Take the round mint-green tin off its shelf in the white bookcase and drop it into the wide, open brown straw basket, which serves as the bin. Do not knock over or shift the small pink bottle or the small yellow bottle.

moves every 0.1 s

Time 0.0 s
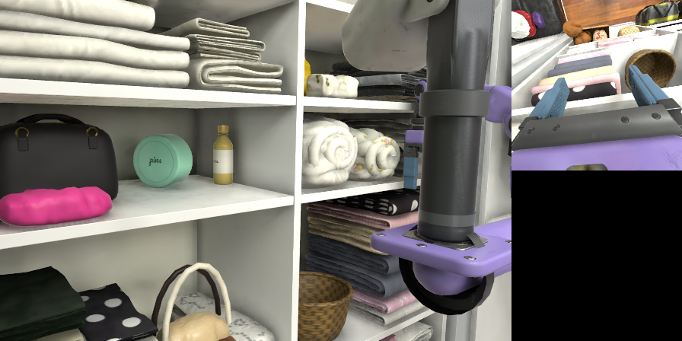C507 R598537502500600500421500439094e621499441

hold
R496499496501500501500
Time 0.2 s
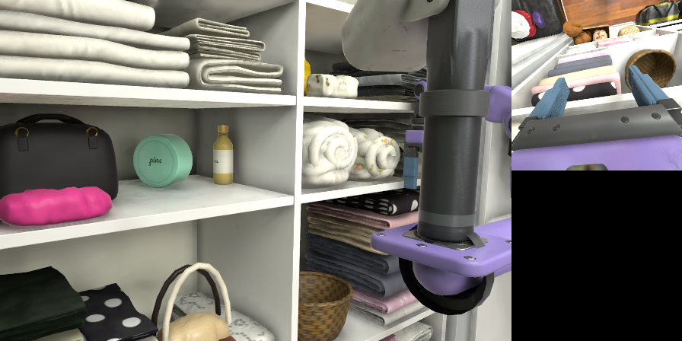C507 R598537501500600500421500439094e621499441

R490498490502500502500
R480497482504500503500
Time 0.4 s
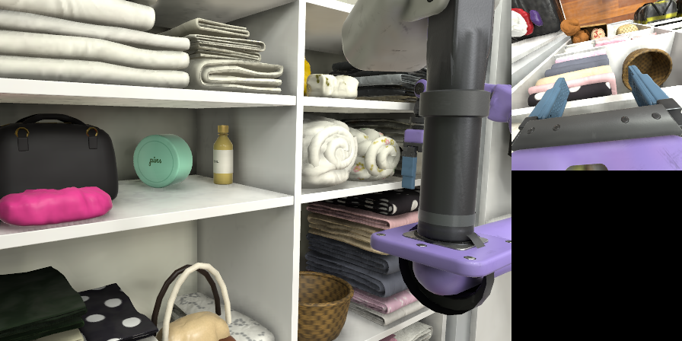C507 R596537499498600501421500439094e622499439

R472496476506499504500
R467495471508499505500
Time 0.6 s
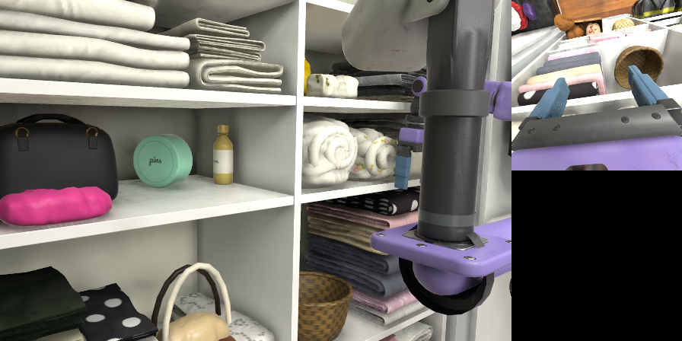C507 R590536494495600506421500438094e622498433

R463494467508499507500
R462494466508499507500
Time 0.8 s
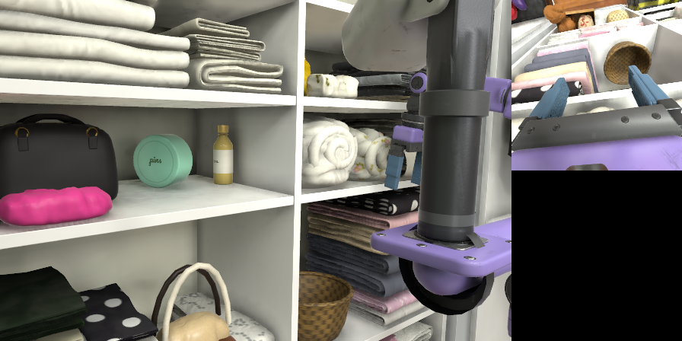C507 R580534485489598514422500438094e623498426

R461494467508499507500
R460493467508499507500
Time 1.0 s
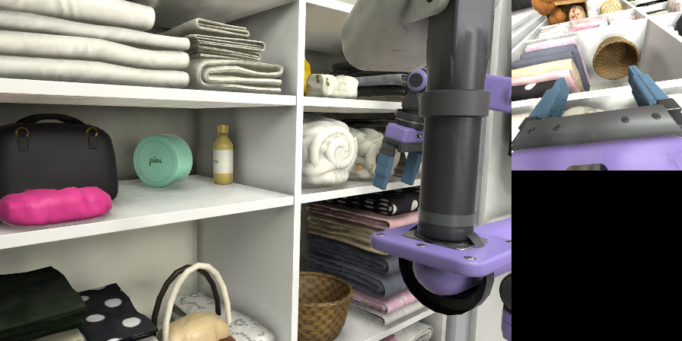C507 R571533477484597520422500437094e624498420

R460493467508499507500
R461493467509498508500
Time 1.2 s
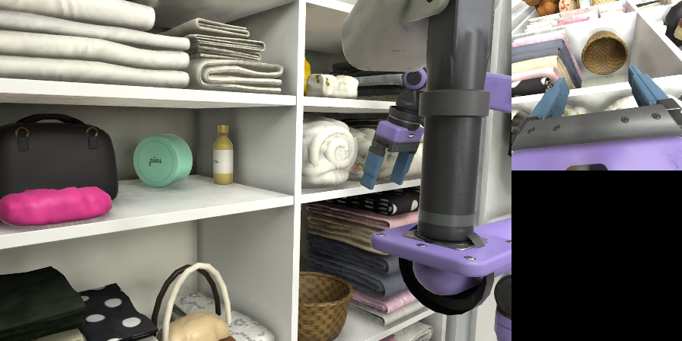C507 R562532470479594526423500437094e625499417

R460493467509498508500
R460493467508498508500
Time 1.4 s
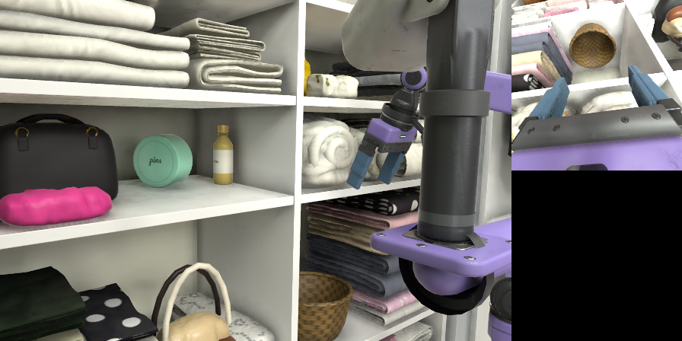C507 R554530463473591533424500436094e626500414

R460494467508498508500
R459493468509498508500
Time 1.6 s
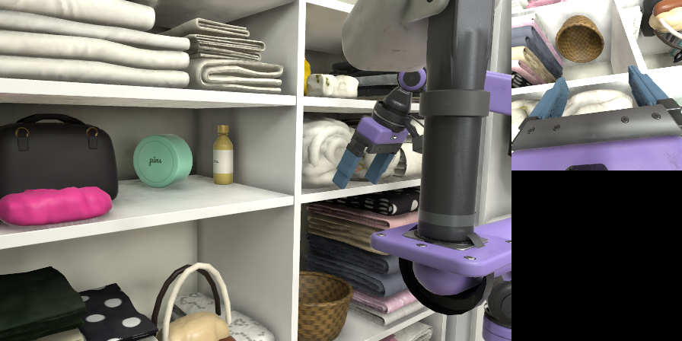C507 R545529455467586538424500434094e625501413

R459493468509498508500e490500501
R459493468509497509500
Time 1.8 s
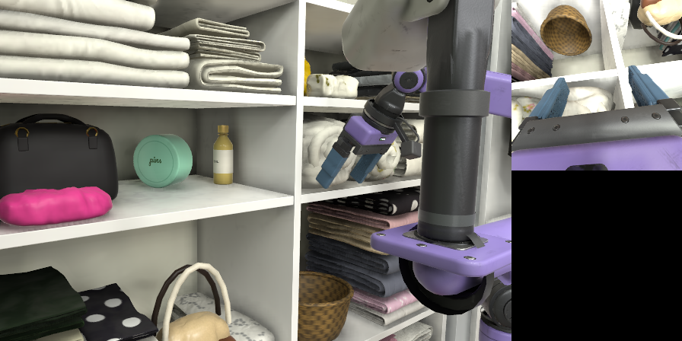C507 R538527450463582543425500434094e622501413

R458493469510497509500
R457493470510498509500
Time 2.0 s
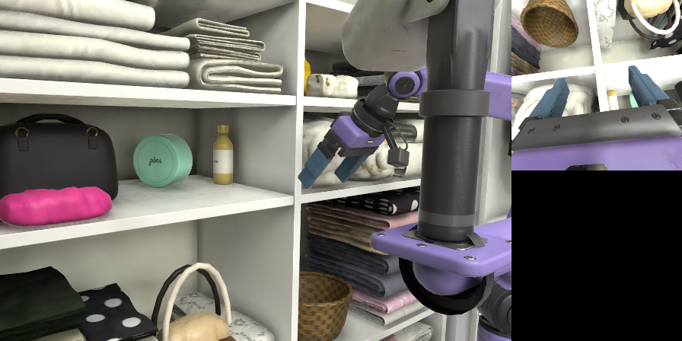C507 R526525441455574549427501432094e619500412

R455493473510497510500
R453492481511497511500
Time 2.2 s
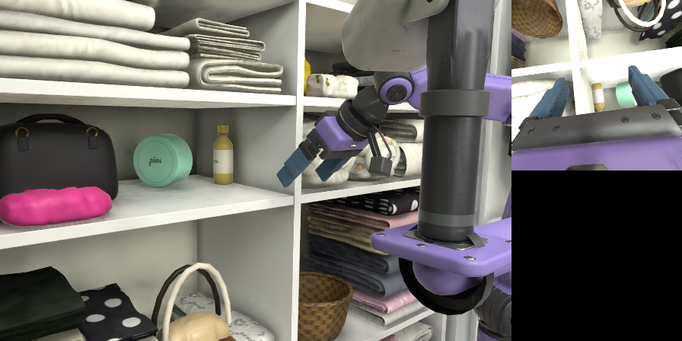C507 R516524435448567554428500430094e613499411

R451491490512497512500
R451491503512496513500
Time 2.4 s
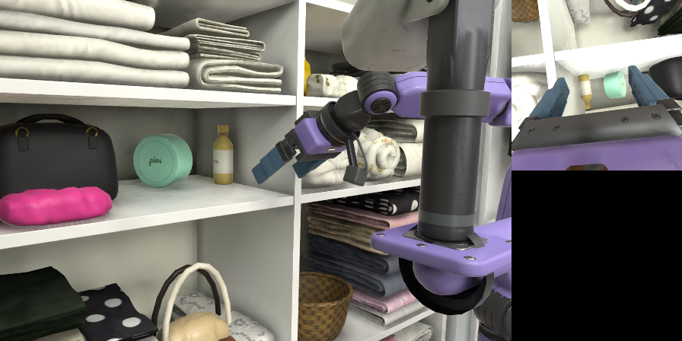C507 R505522434441556558430500429094e606498409

R451490515512495513500
R454489525512496512500
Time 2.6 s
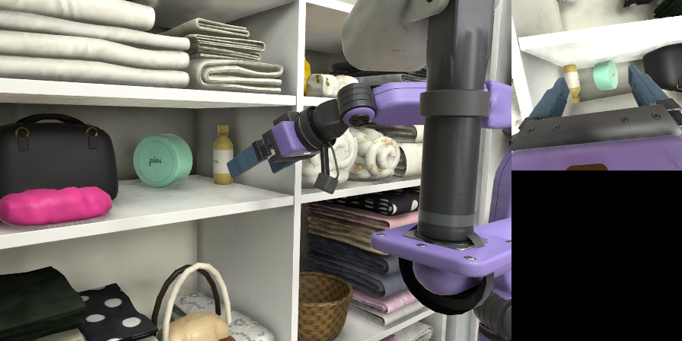C507 R494520438434545561432500426094e600498408

R457489530511496512500
R460488533510496512500
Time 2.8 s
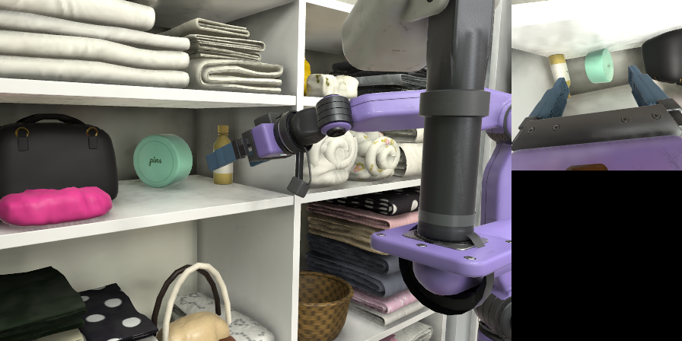C507 R484517444429534562434500424094e594498408

R463487535509496511500
R469487532507497509500
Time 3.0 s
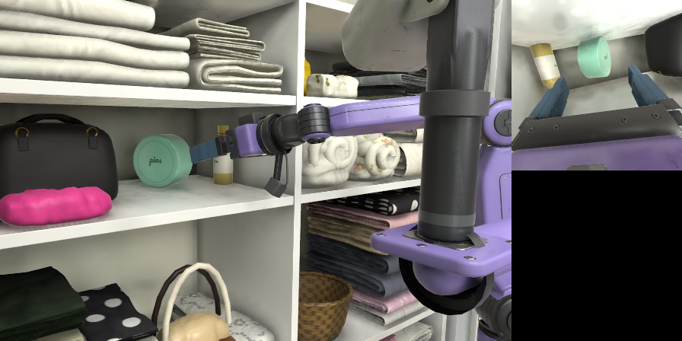C507 R476514451425525561437500423094e588499410

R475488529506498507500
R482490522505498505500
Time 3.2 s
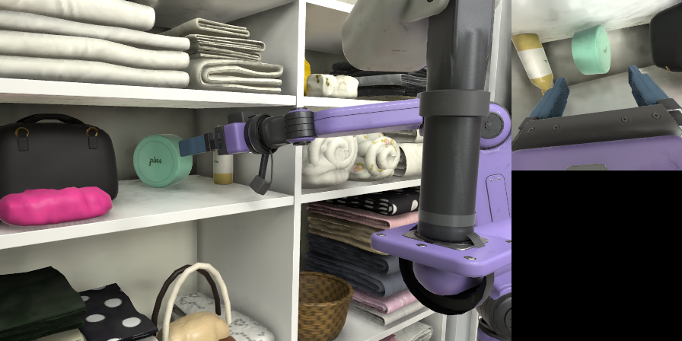C507 R471512456423519561438500421094e583500412

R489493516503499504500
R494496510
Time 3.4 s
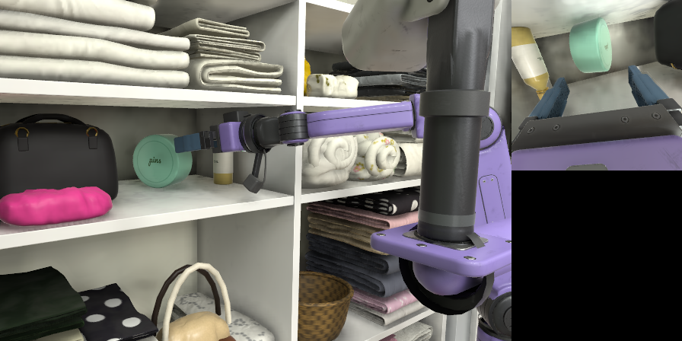C507 R469511459422516560439500421094e580500413

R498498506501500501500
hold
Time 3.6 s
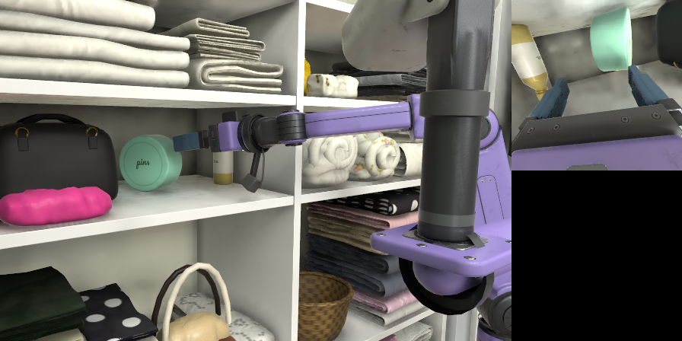C507 R468511459422515560439500421094e579500414

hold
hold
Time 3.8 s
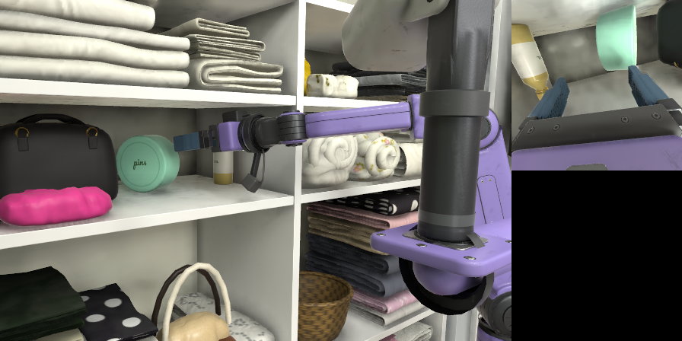C507 R468511460422515560439500421094e580500414

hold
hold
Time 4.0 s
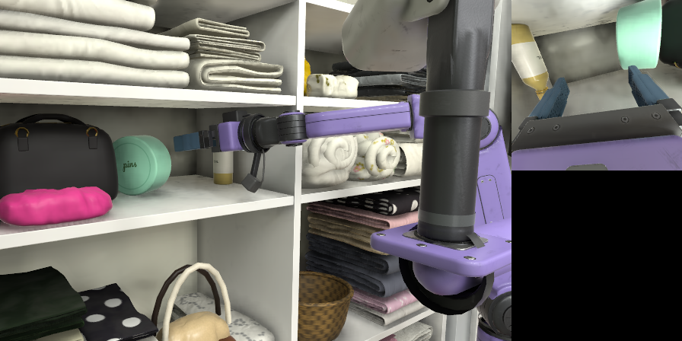C507 R468511460422515560439500421094e580500414

R499500499
R496502493499497499500
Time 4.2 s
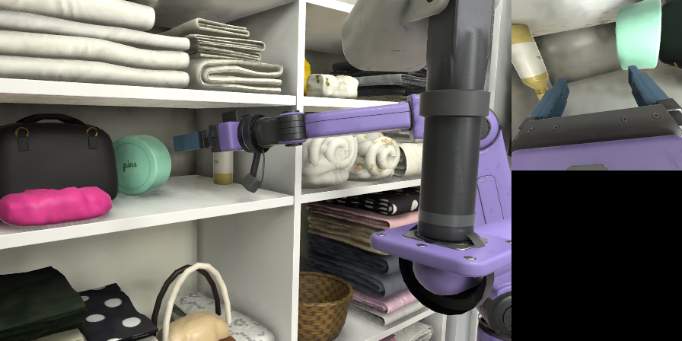C507 R468511459422515560439500421094e579500414

R492505486498494498500
R487507480498492497500
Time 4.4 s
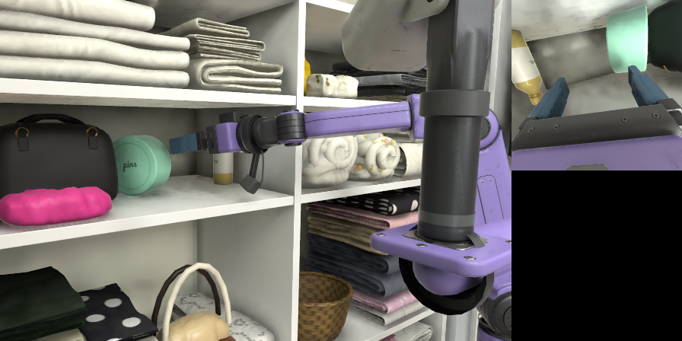C507 R466512455419518556444500417094e579500414

R482509478498490496500
R477509484498489497500
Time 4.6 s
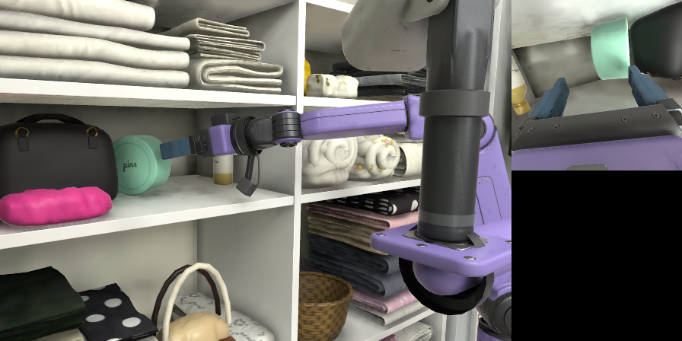C507 R462514451415521548450500413094e578501414

R472508493498491497500
R471505502499495498500
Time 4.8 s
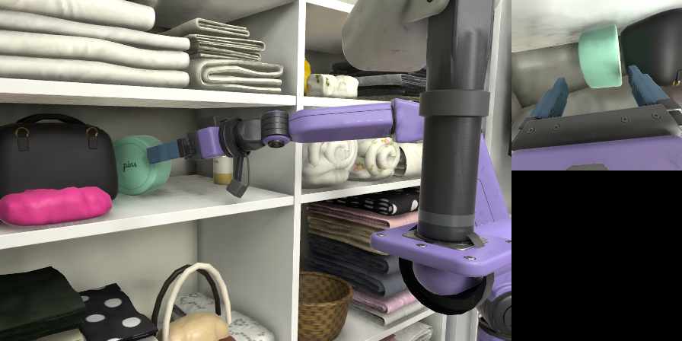C507 R457515450413523544455500411094e573503415

R473502508
R477500511500499500500
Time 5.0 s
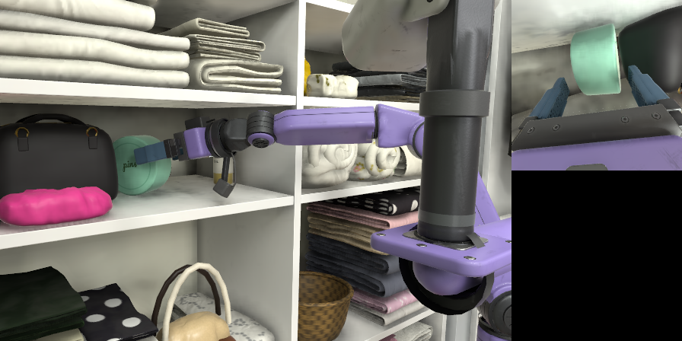C507 R449516452413524542456500410094e567505417

R480500510
R484500507
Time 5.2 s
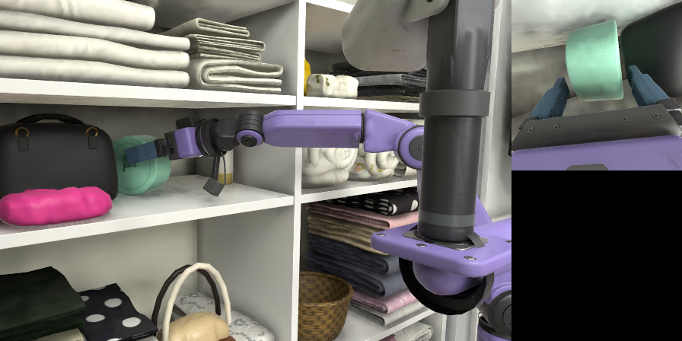C507 R445516454412524542457500410094e562508418

R489499505
R495499503
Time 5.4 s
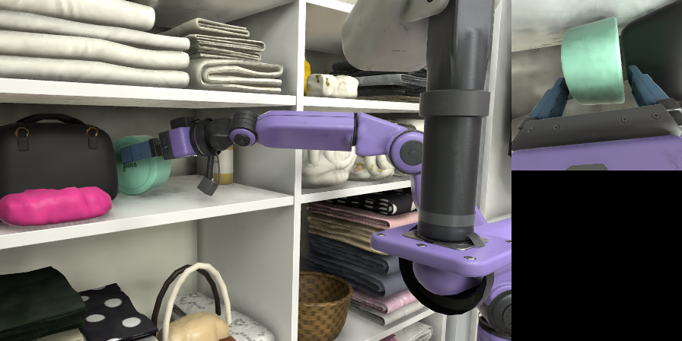C507 R443516455412524542457500410094e559510419

R498500501
hold
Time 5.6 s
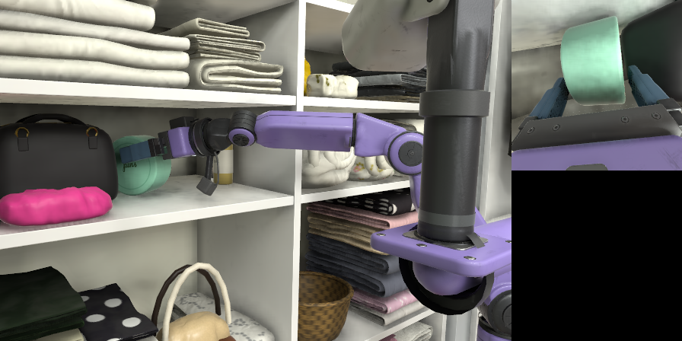C507 R443516455412524542457500410094e559511419

R500500500500500500460
R500500500500500500460
R500500500500500500460
hold
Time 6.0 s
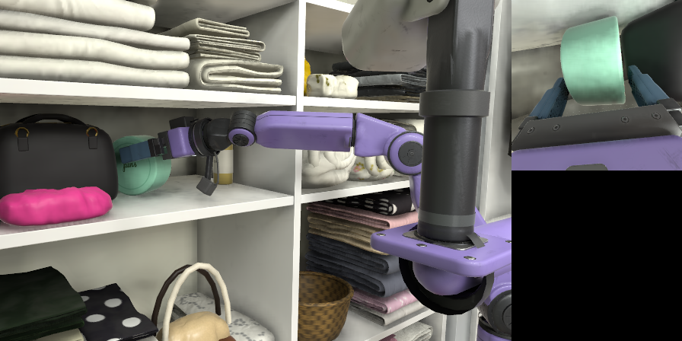C507 R443516455412524542457500410094e559511419

R500500500500500500460
R500500500500500500460
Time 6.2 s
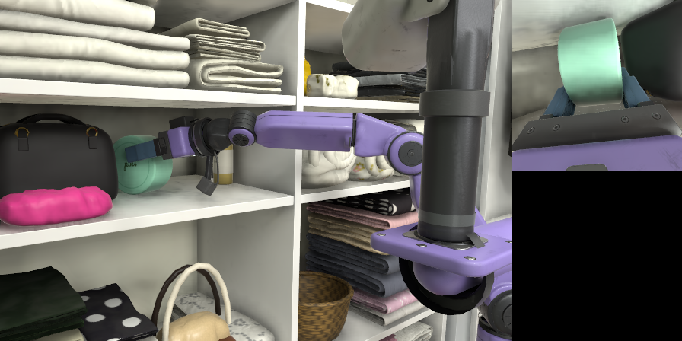C507 R443516455412524542457500410065e559511419

R500500500500500500490
R500500500500500500490
R502498500501500501490
R504495499501500503500
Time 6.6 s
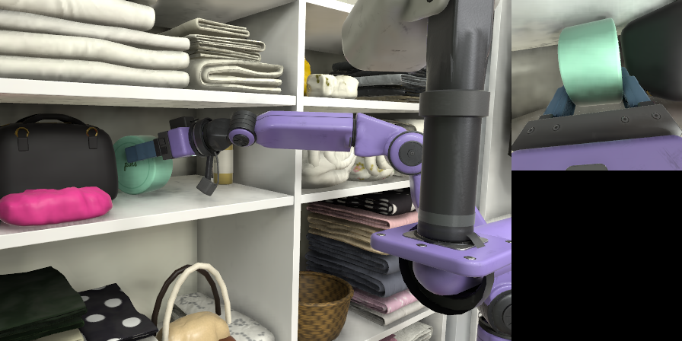C507 R443516455412524542457500410065e559510419

R505492498502500505500
R504492497502500504500
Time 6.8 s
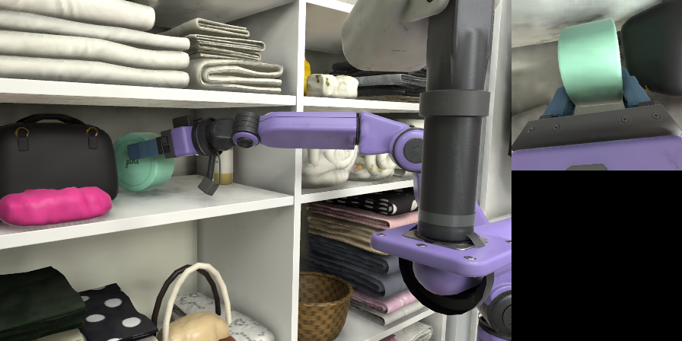C507 R444514455412519542457500410065e561509418

R503495498501500503500
hold
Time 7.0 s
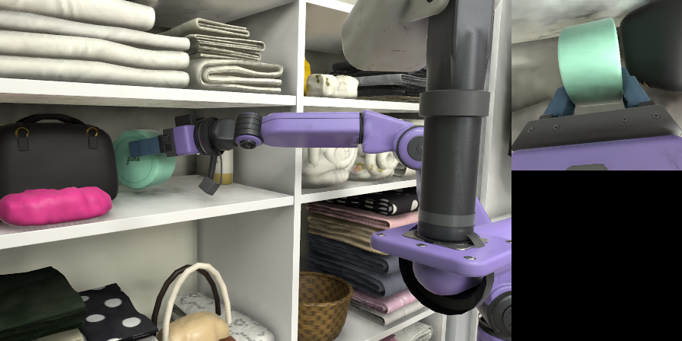C507 R445513454411517543457500410065e562508418

hold
hold
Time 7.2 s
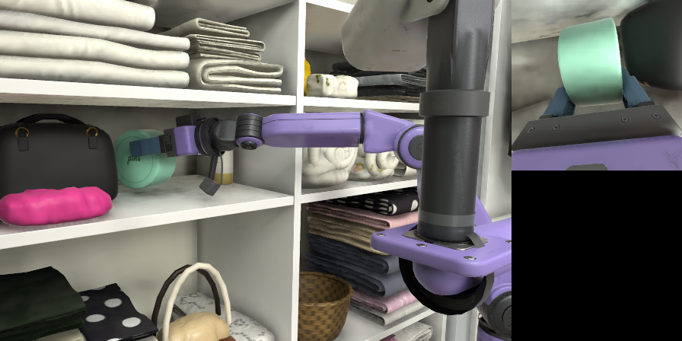C507 R445513454411517543457500410065e562508418

R508499494501501501500
R517498488501503501500
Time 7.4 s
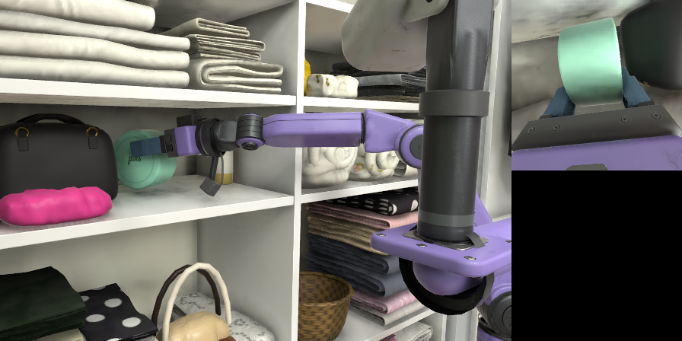C507 R445513454411517543456500410065e563507417

R527496482501505502500
R535496477501507503500
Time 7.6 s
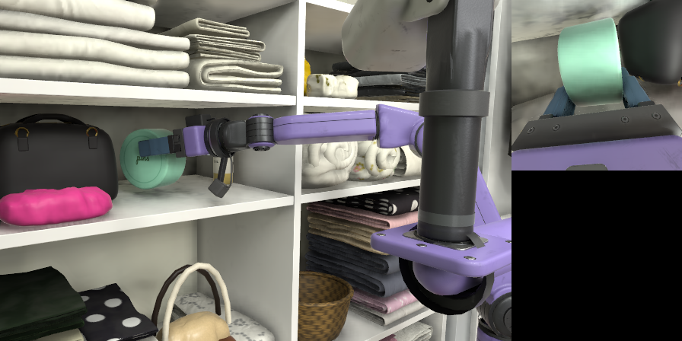C507 R452512449413515547453500412065e569504414

R541496474501509503500
R545495474502509502500
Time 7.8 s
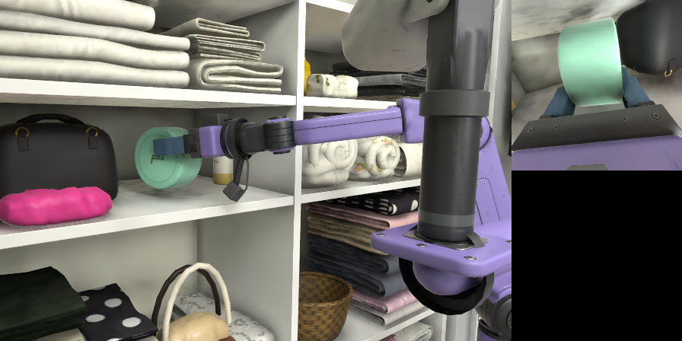C507 R461511444416512552447500415065e577501410

R547494475502509502500e537491491
R549494477501510501500
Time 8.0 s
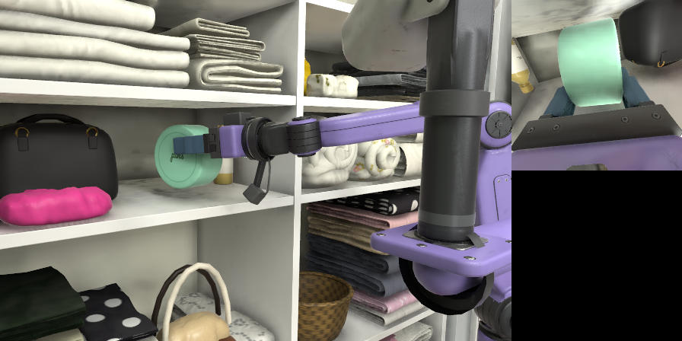C507 R472510438419510558442500419065e585499408

R550494480499511500500
R551496482498511499500
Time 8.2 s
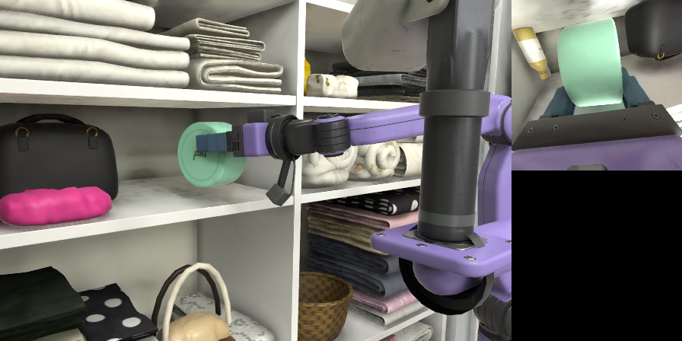C507 R483509433424509564436500423065e593498407

R552502486498511497500
R552508488496512496500
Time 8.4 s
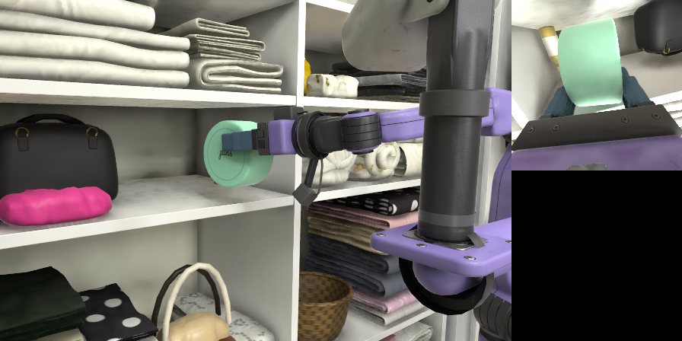C507 R494509430429512570430500429065e600498406

R552516492495512495500
R551523496494512495500
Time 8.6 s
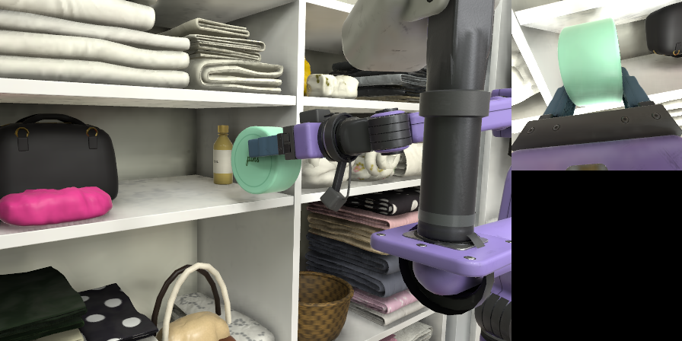C507 R506512428436516575424499435065e606499407

R548529502493512495500
R546534507493512494500
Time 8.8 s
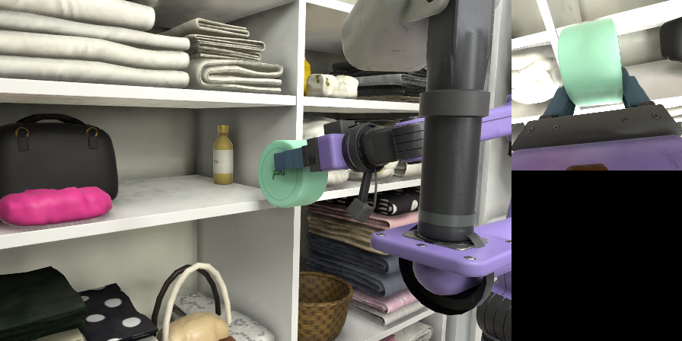C507 R517518428443522579418499442065e611500408

R543537513493512494500
R539539517492512495500
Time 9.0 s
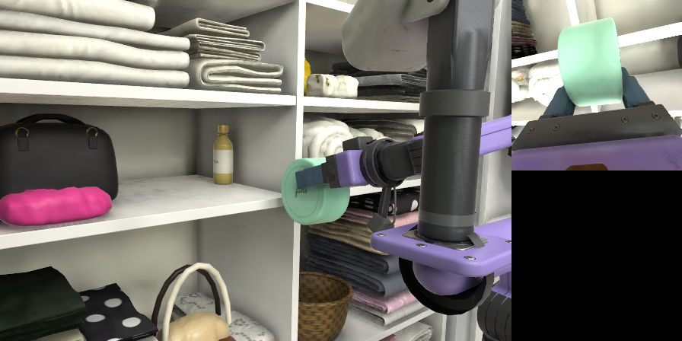C507 R526526431451528583414500449065e616501410

R535540523492512496500
R530540527492511496500
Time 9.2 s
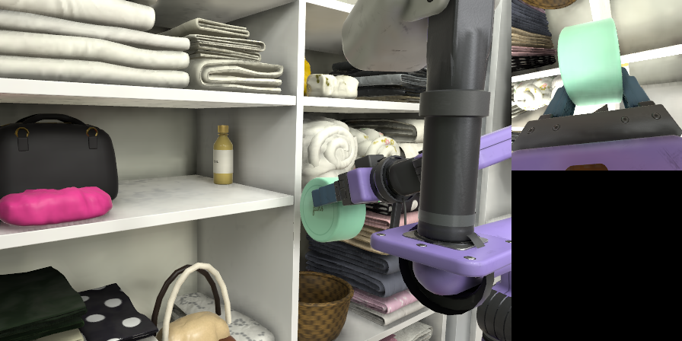C507 R534535436460534585410499457065e619502411

R521539532493510496500
R512536537494510497500
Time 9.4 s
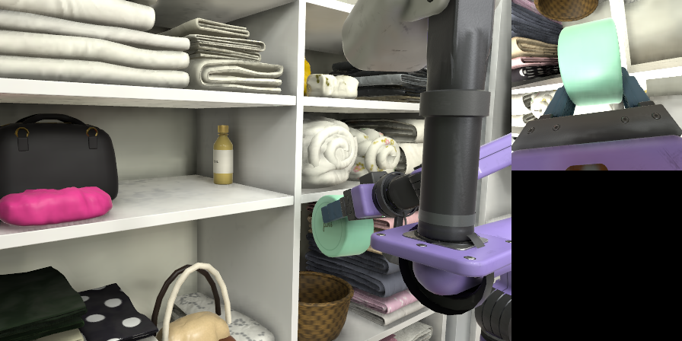C507 R539543443467540586407500464065e620502411

R504533541495508498500
R499531543496506499500
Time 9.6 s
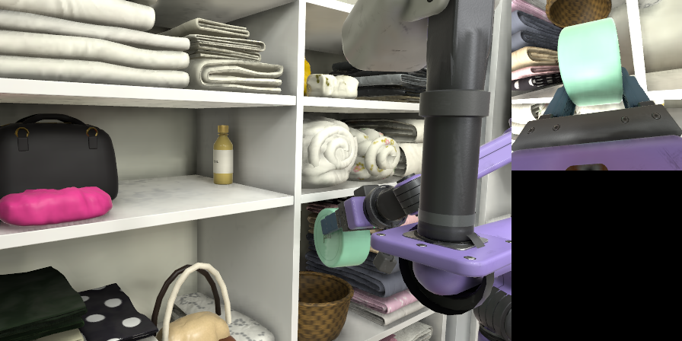C507 R540551452474544586404500471065e617501410

R495530544498505500500
R494528545499504500500
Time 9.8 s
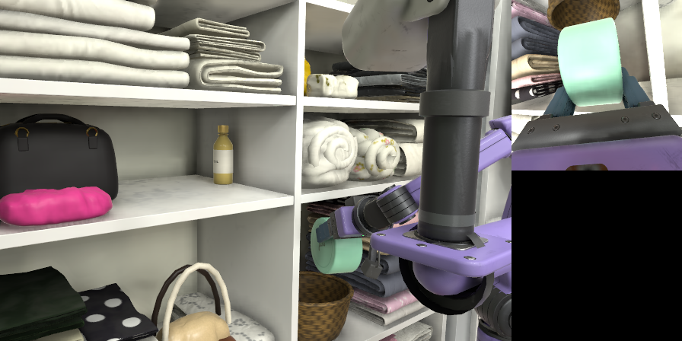C507 R539558462478545586403500475065e610499410

R493526545500503500500
R493525546500502500500
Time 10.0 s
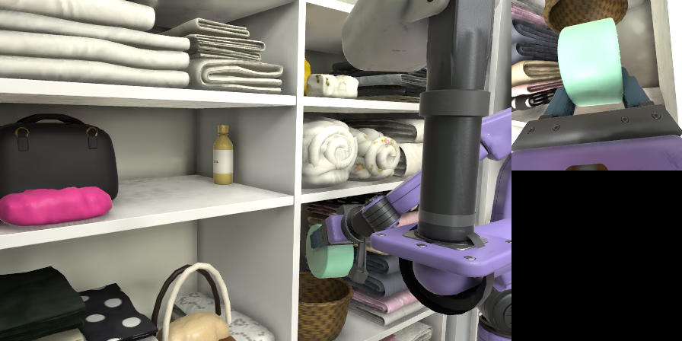C507 R538564472480545587402500478065e602498413

R493524545500501500500
R493523544501501500500
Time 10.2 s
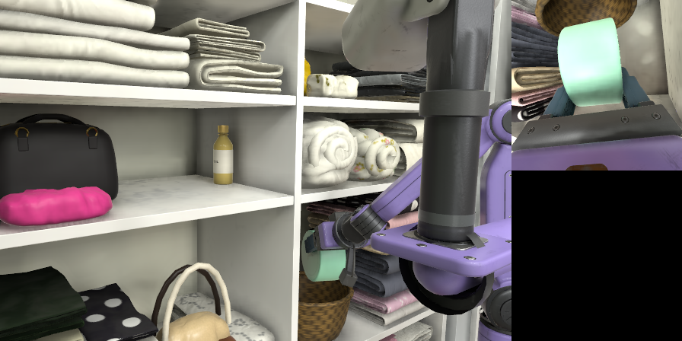C507 R536569483481546587402500479065e595498418

R493519538501501500500
R494514532
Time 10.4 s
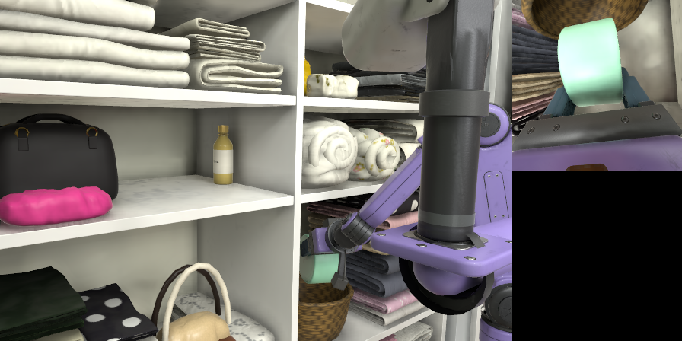C507 R535573489482545587402500480065e588500424

R495510523501500500500
R496506515
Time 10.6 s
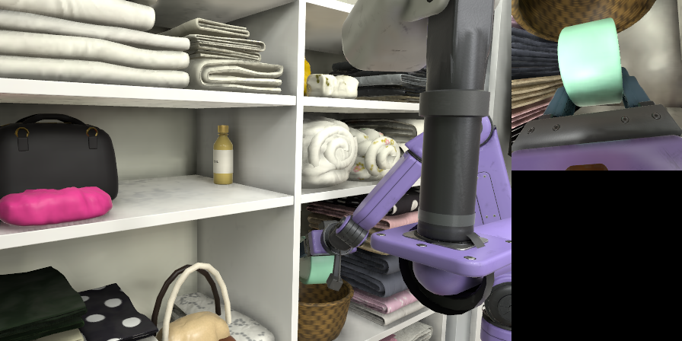C507 R534577497483545588402500481065e585501428

R497502507
R499500502
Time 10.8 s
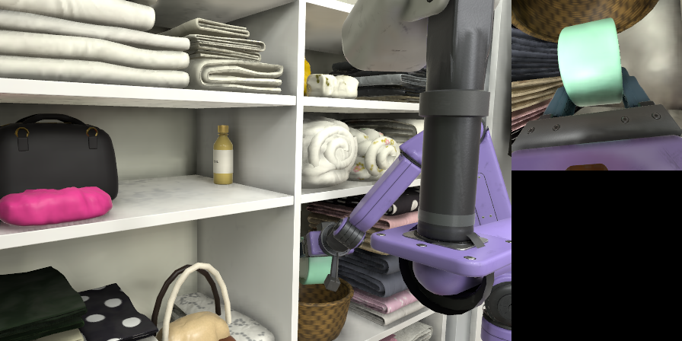C507 R533577499483545588402500480065e584502429

hold
hold
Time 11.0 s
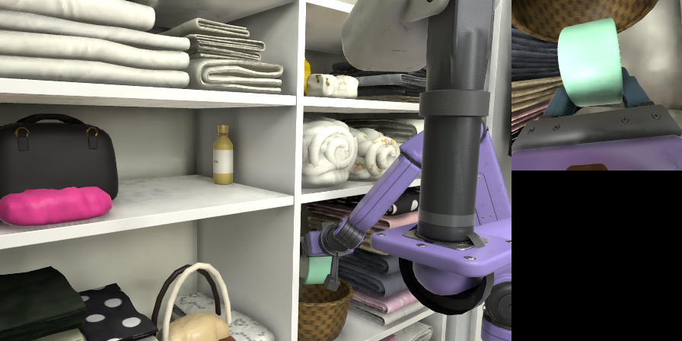C507 R533577499482544588402500480065e584502429

R500507501499500500500
R500515503498501500500
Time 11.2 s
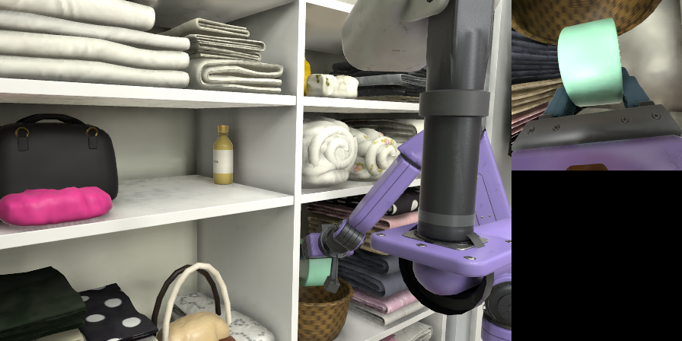C507 R533580499483545587402500480065e583502430

R501523505497501499500
R501530506496500499500
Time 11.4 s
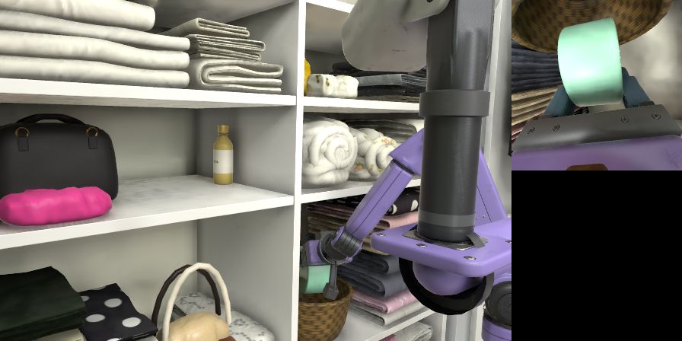C507 R534585500484548586402500481065e580503432

R501532506496500500500
R501530506496501500500
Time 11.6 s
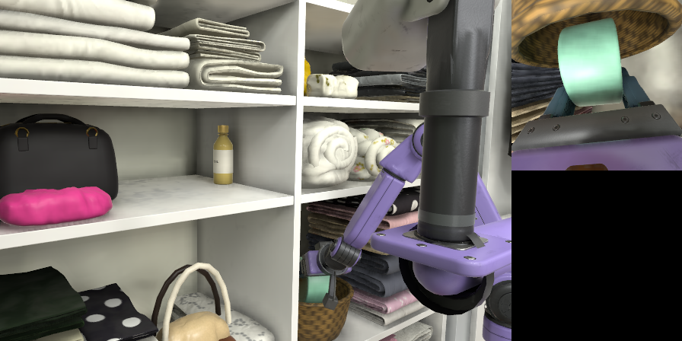C507 R534593502484550585402500482065e576506436

R501526505496501499500
R501522504497501499500
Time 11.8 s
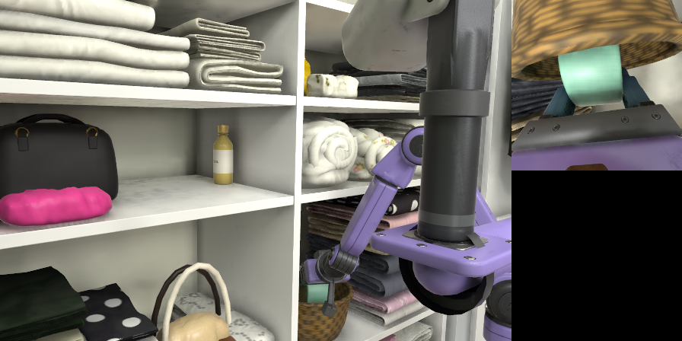C507 R534598503485553584402500482065e573509439

R501517503498500500500
R501512502498500500500
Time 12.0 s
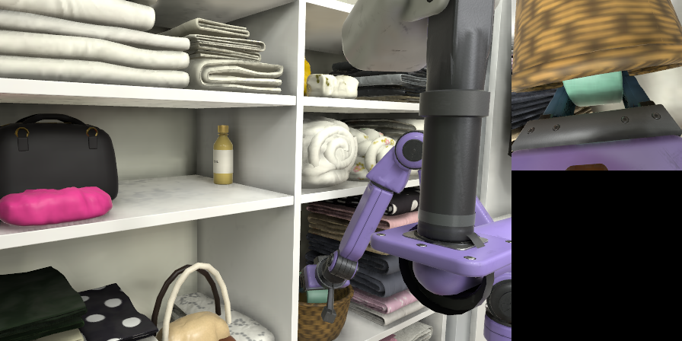C507 R534601504485554583402500483065e570511441

R500506501
hold
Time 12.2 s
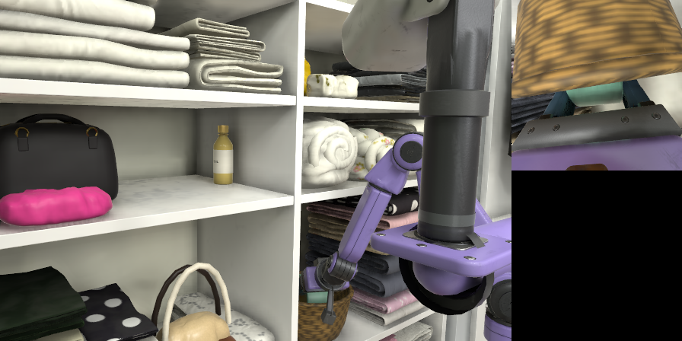C507 R534603504485555582402500483065e570512442

hold
R500499500500500500518
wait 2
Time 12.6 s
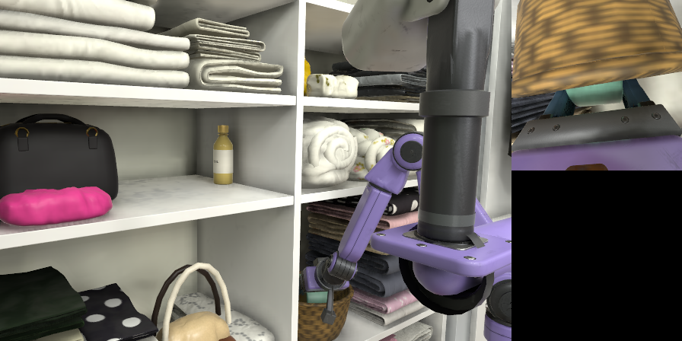C507 R534603504485555582402500483065e570512442

hold
hold
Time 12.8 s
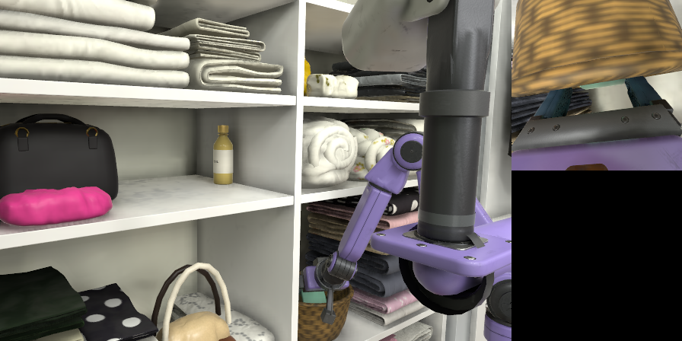C507 R534602504485555582402500483083e570511442

R501501500
R501500499
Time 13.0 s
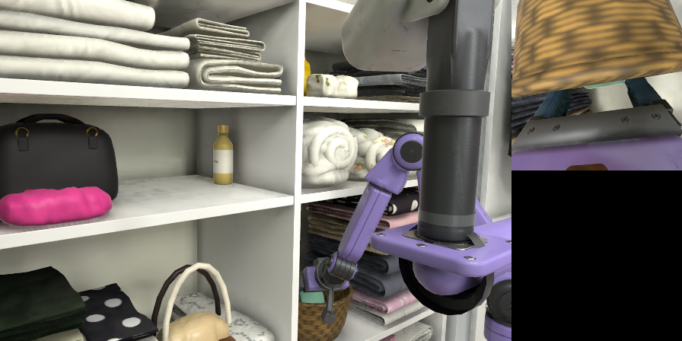C507 R534603504485555582402500483083e570512442

R501495494
R502489488
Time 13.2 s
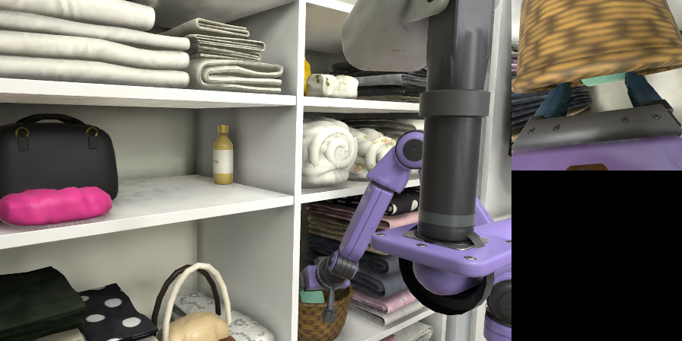C507 R534602503485555582401500483083e571511441

R503485483
R503481479499501500500
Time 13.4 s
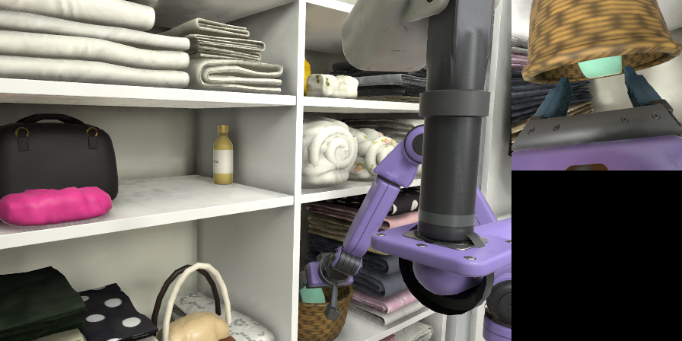C507 R535597498485555582401500483083e573508437

R505476473
R506473468
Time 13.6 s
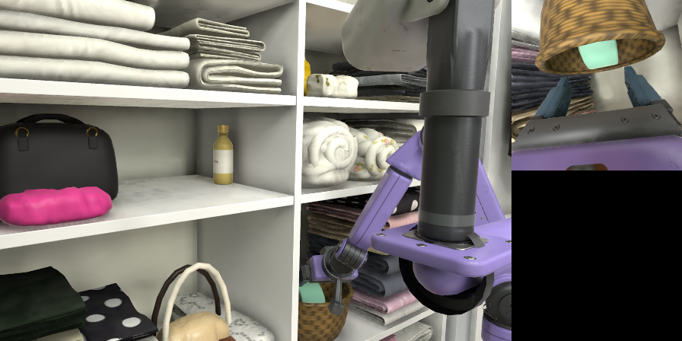C507 R537591491486556582401499484083e577504432

R506473467500501499500
R506474468
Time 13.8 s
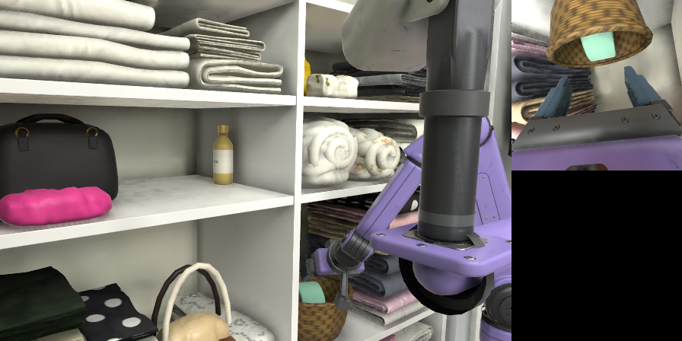C507 R538585484487556582401500484083e583501425

R505477472
R503481478
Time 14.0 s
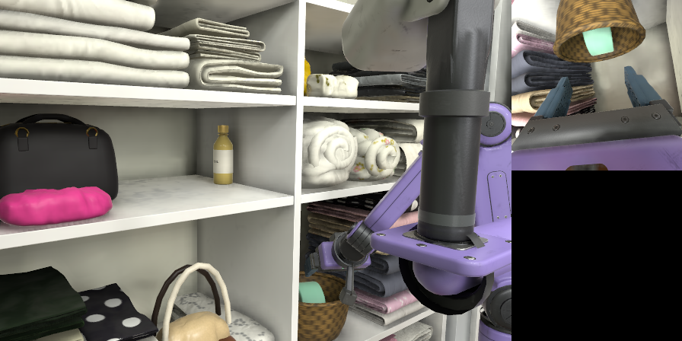C507 R539580478487556582401500484083e589499420

R502487484
R501492489499500500500
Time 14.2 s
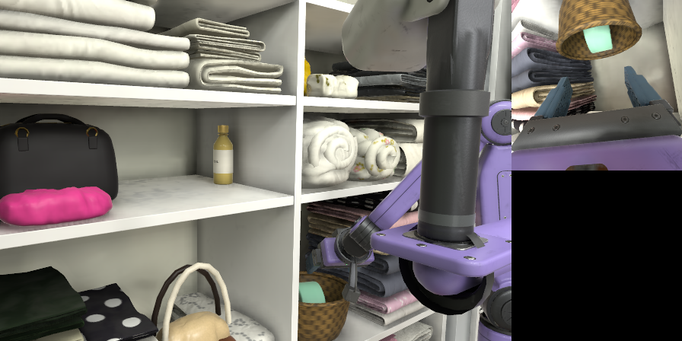C507 R539578475487556582401500484083e593498417

R501496495
R500498499
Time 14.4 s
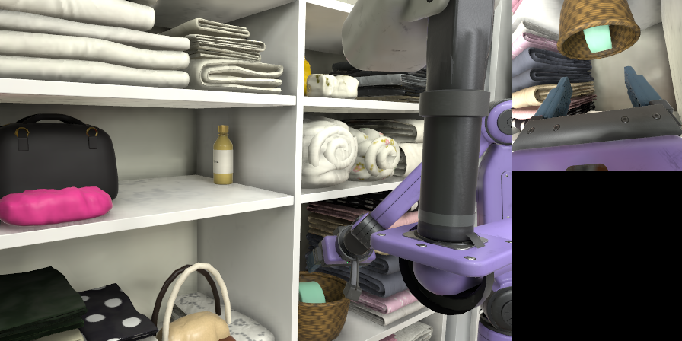C507 R540577474487556581401500484083e594498417

hold
hold
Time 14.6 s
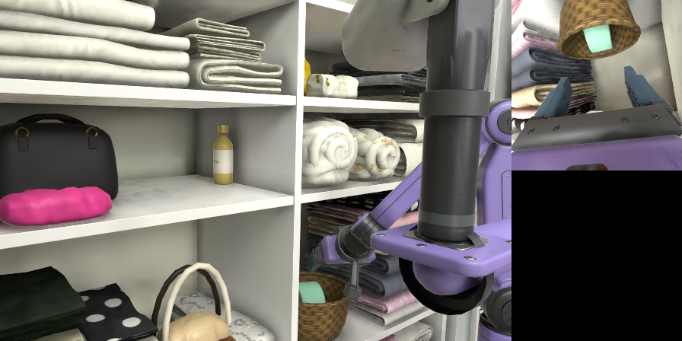C507 R540577474487556581401500484083e594498417

hold
hold
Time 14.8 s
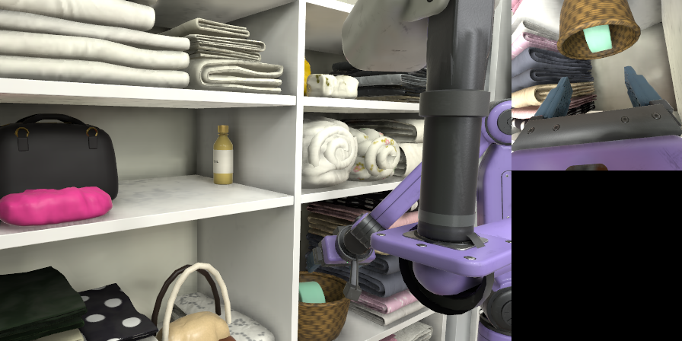C507 R540577474487556581401500484083e594498417

hold
hold
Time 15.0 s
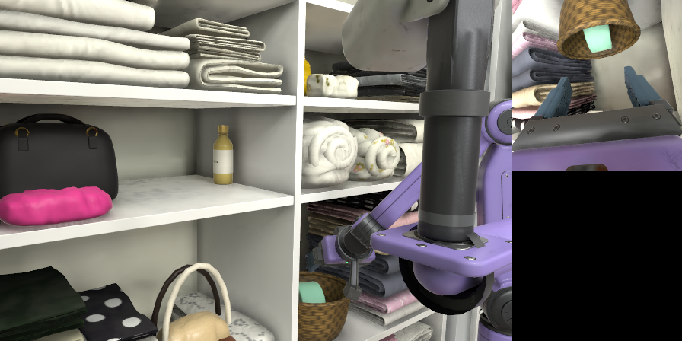C507 R540577474487556582401500484083e594498417

hold
hold
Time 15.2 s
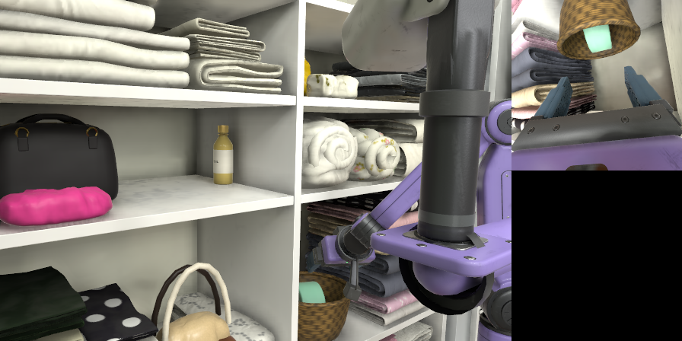C507 R540577474487556582401500484083e594498417

done
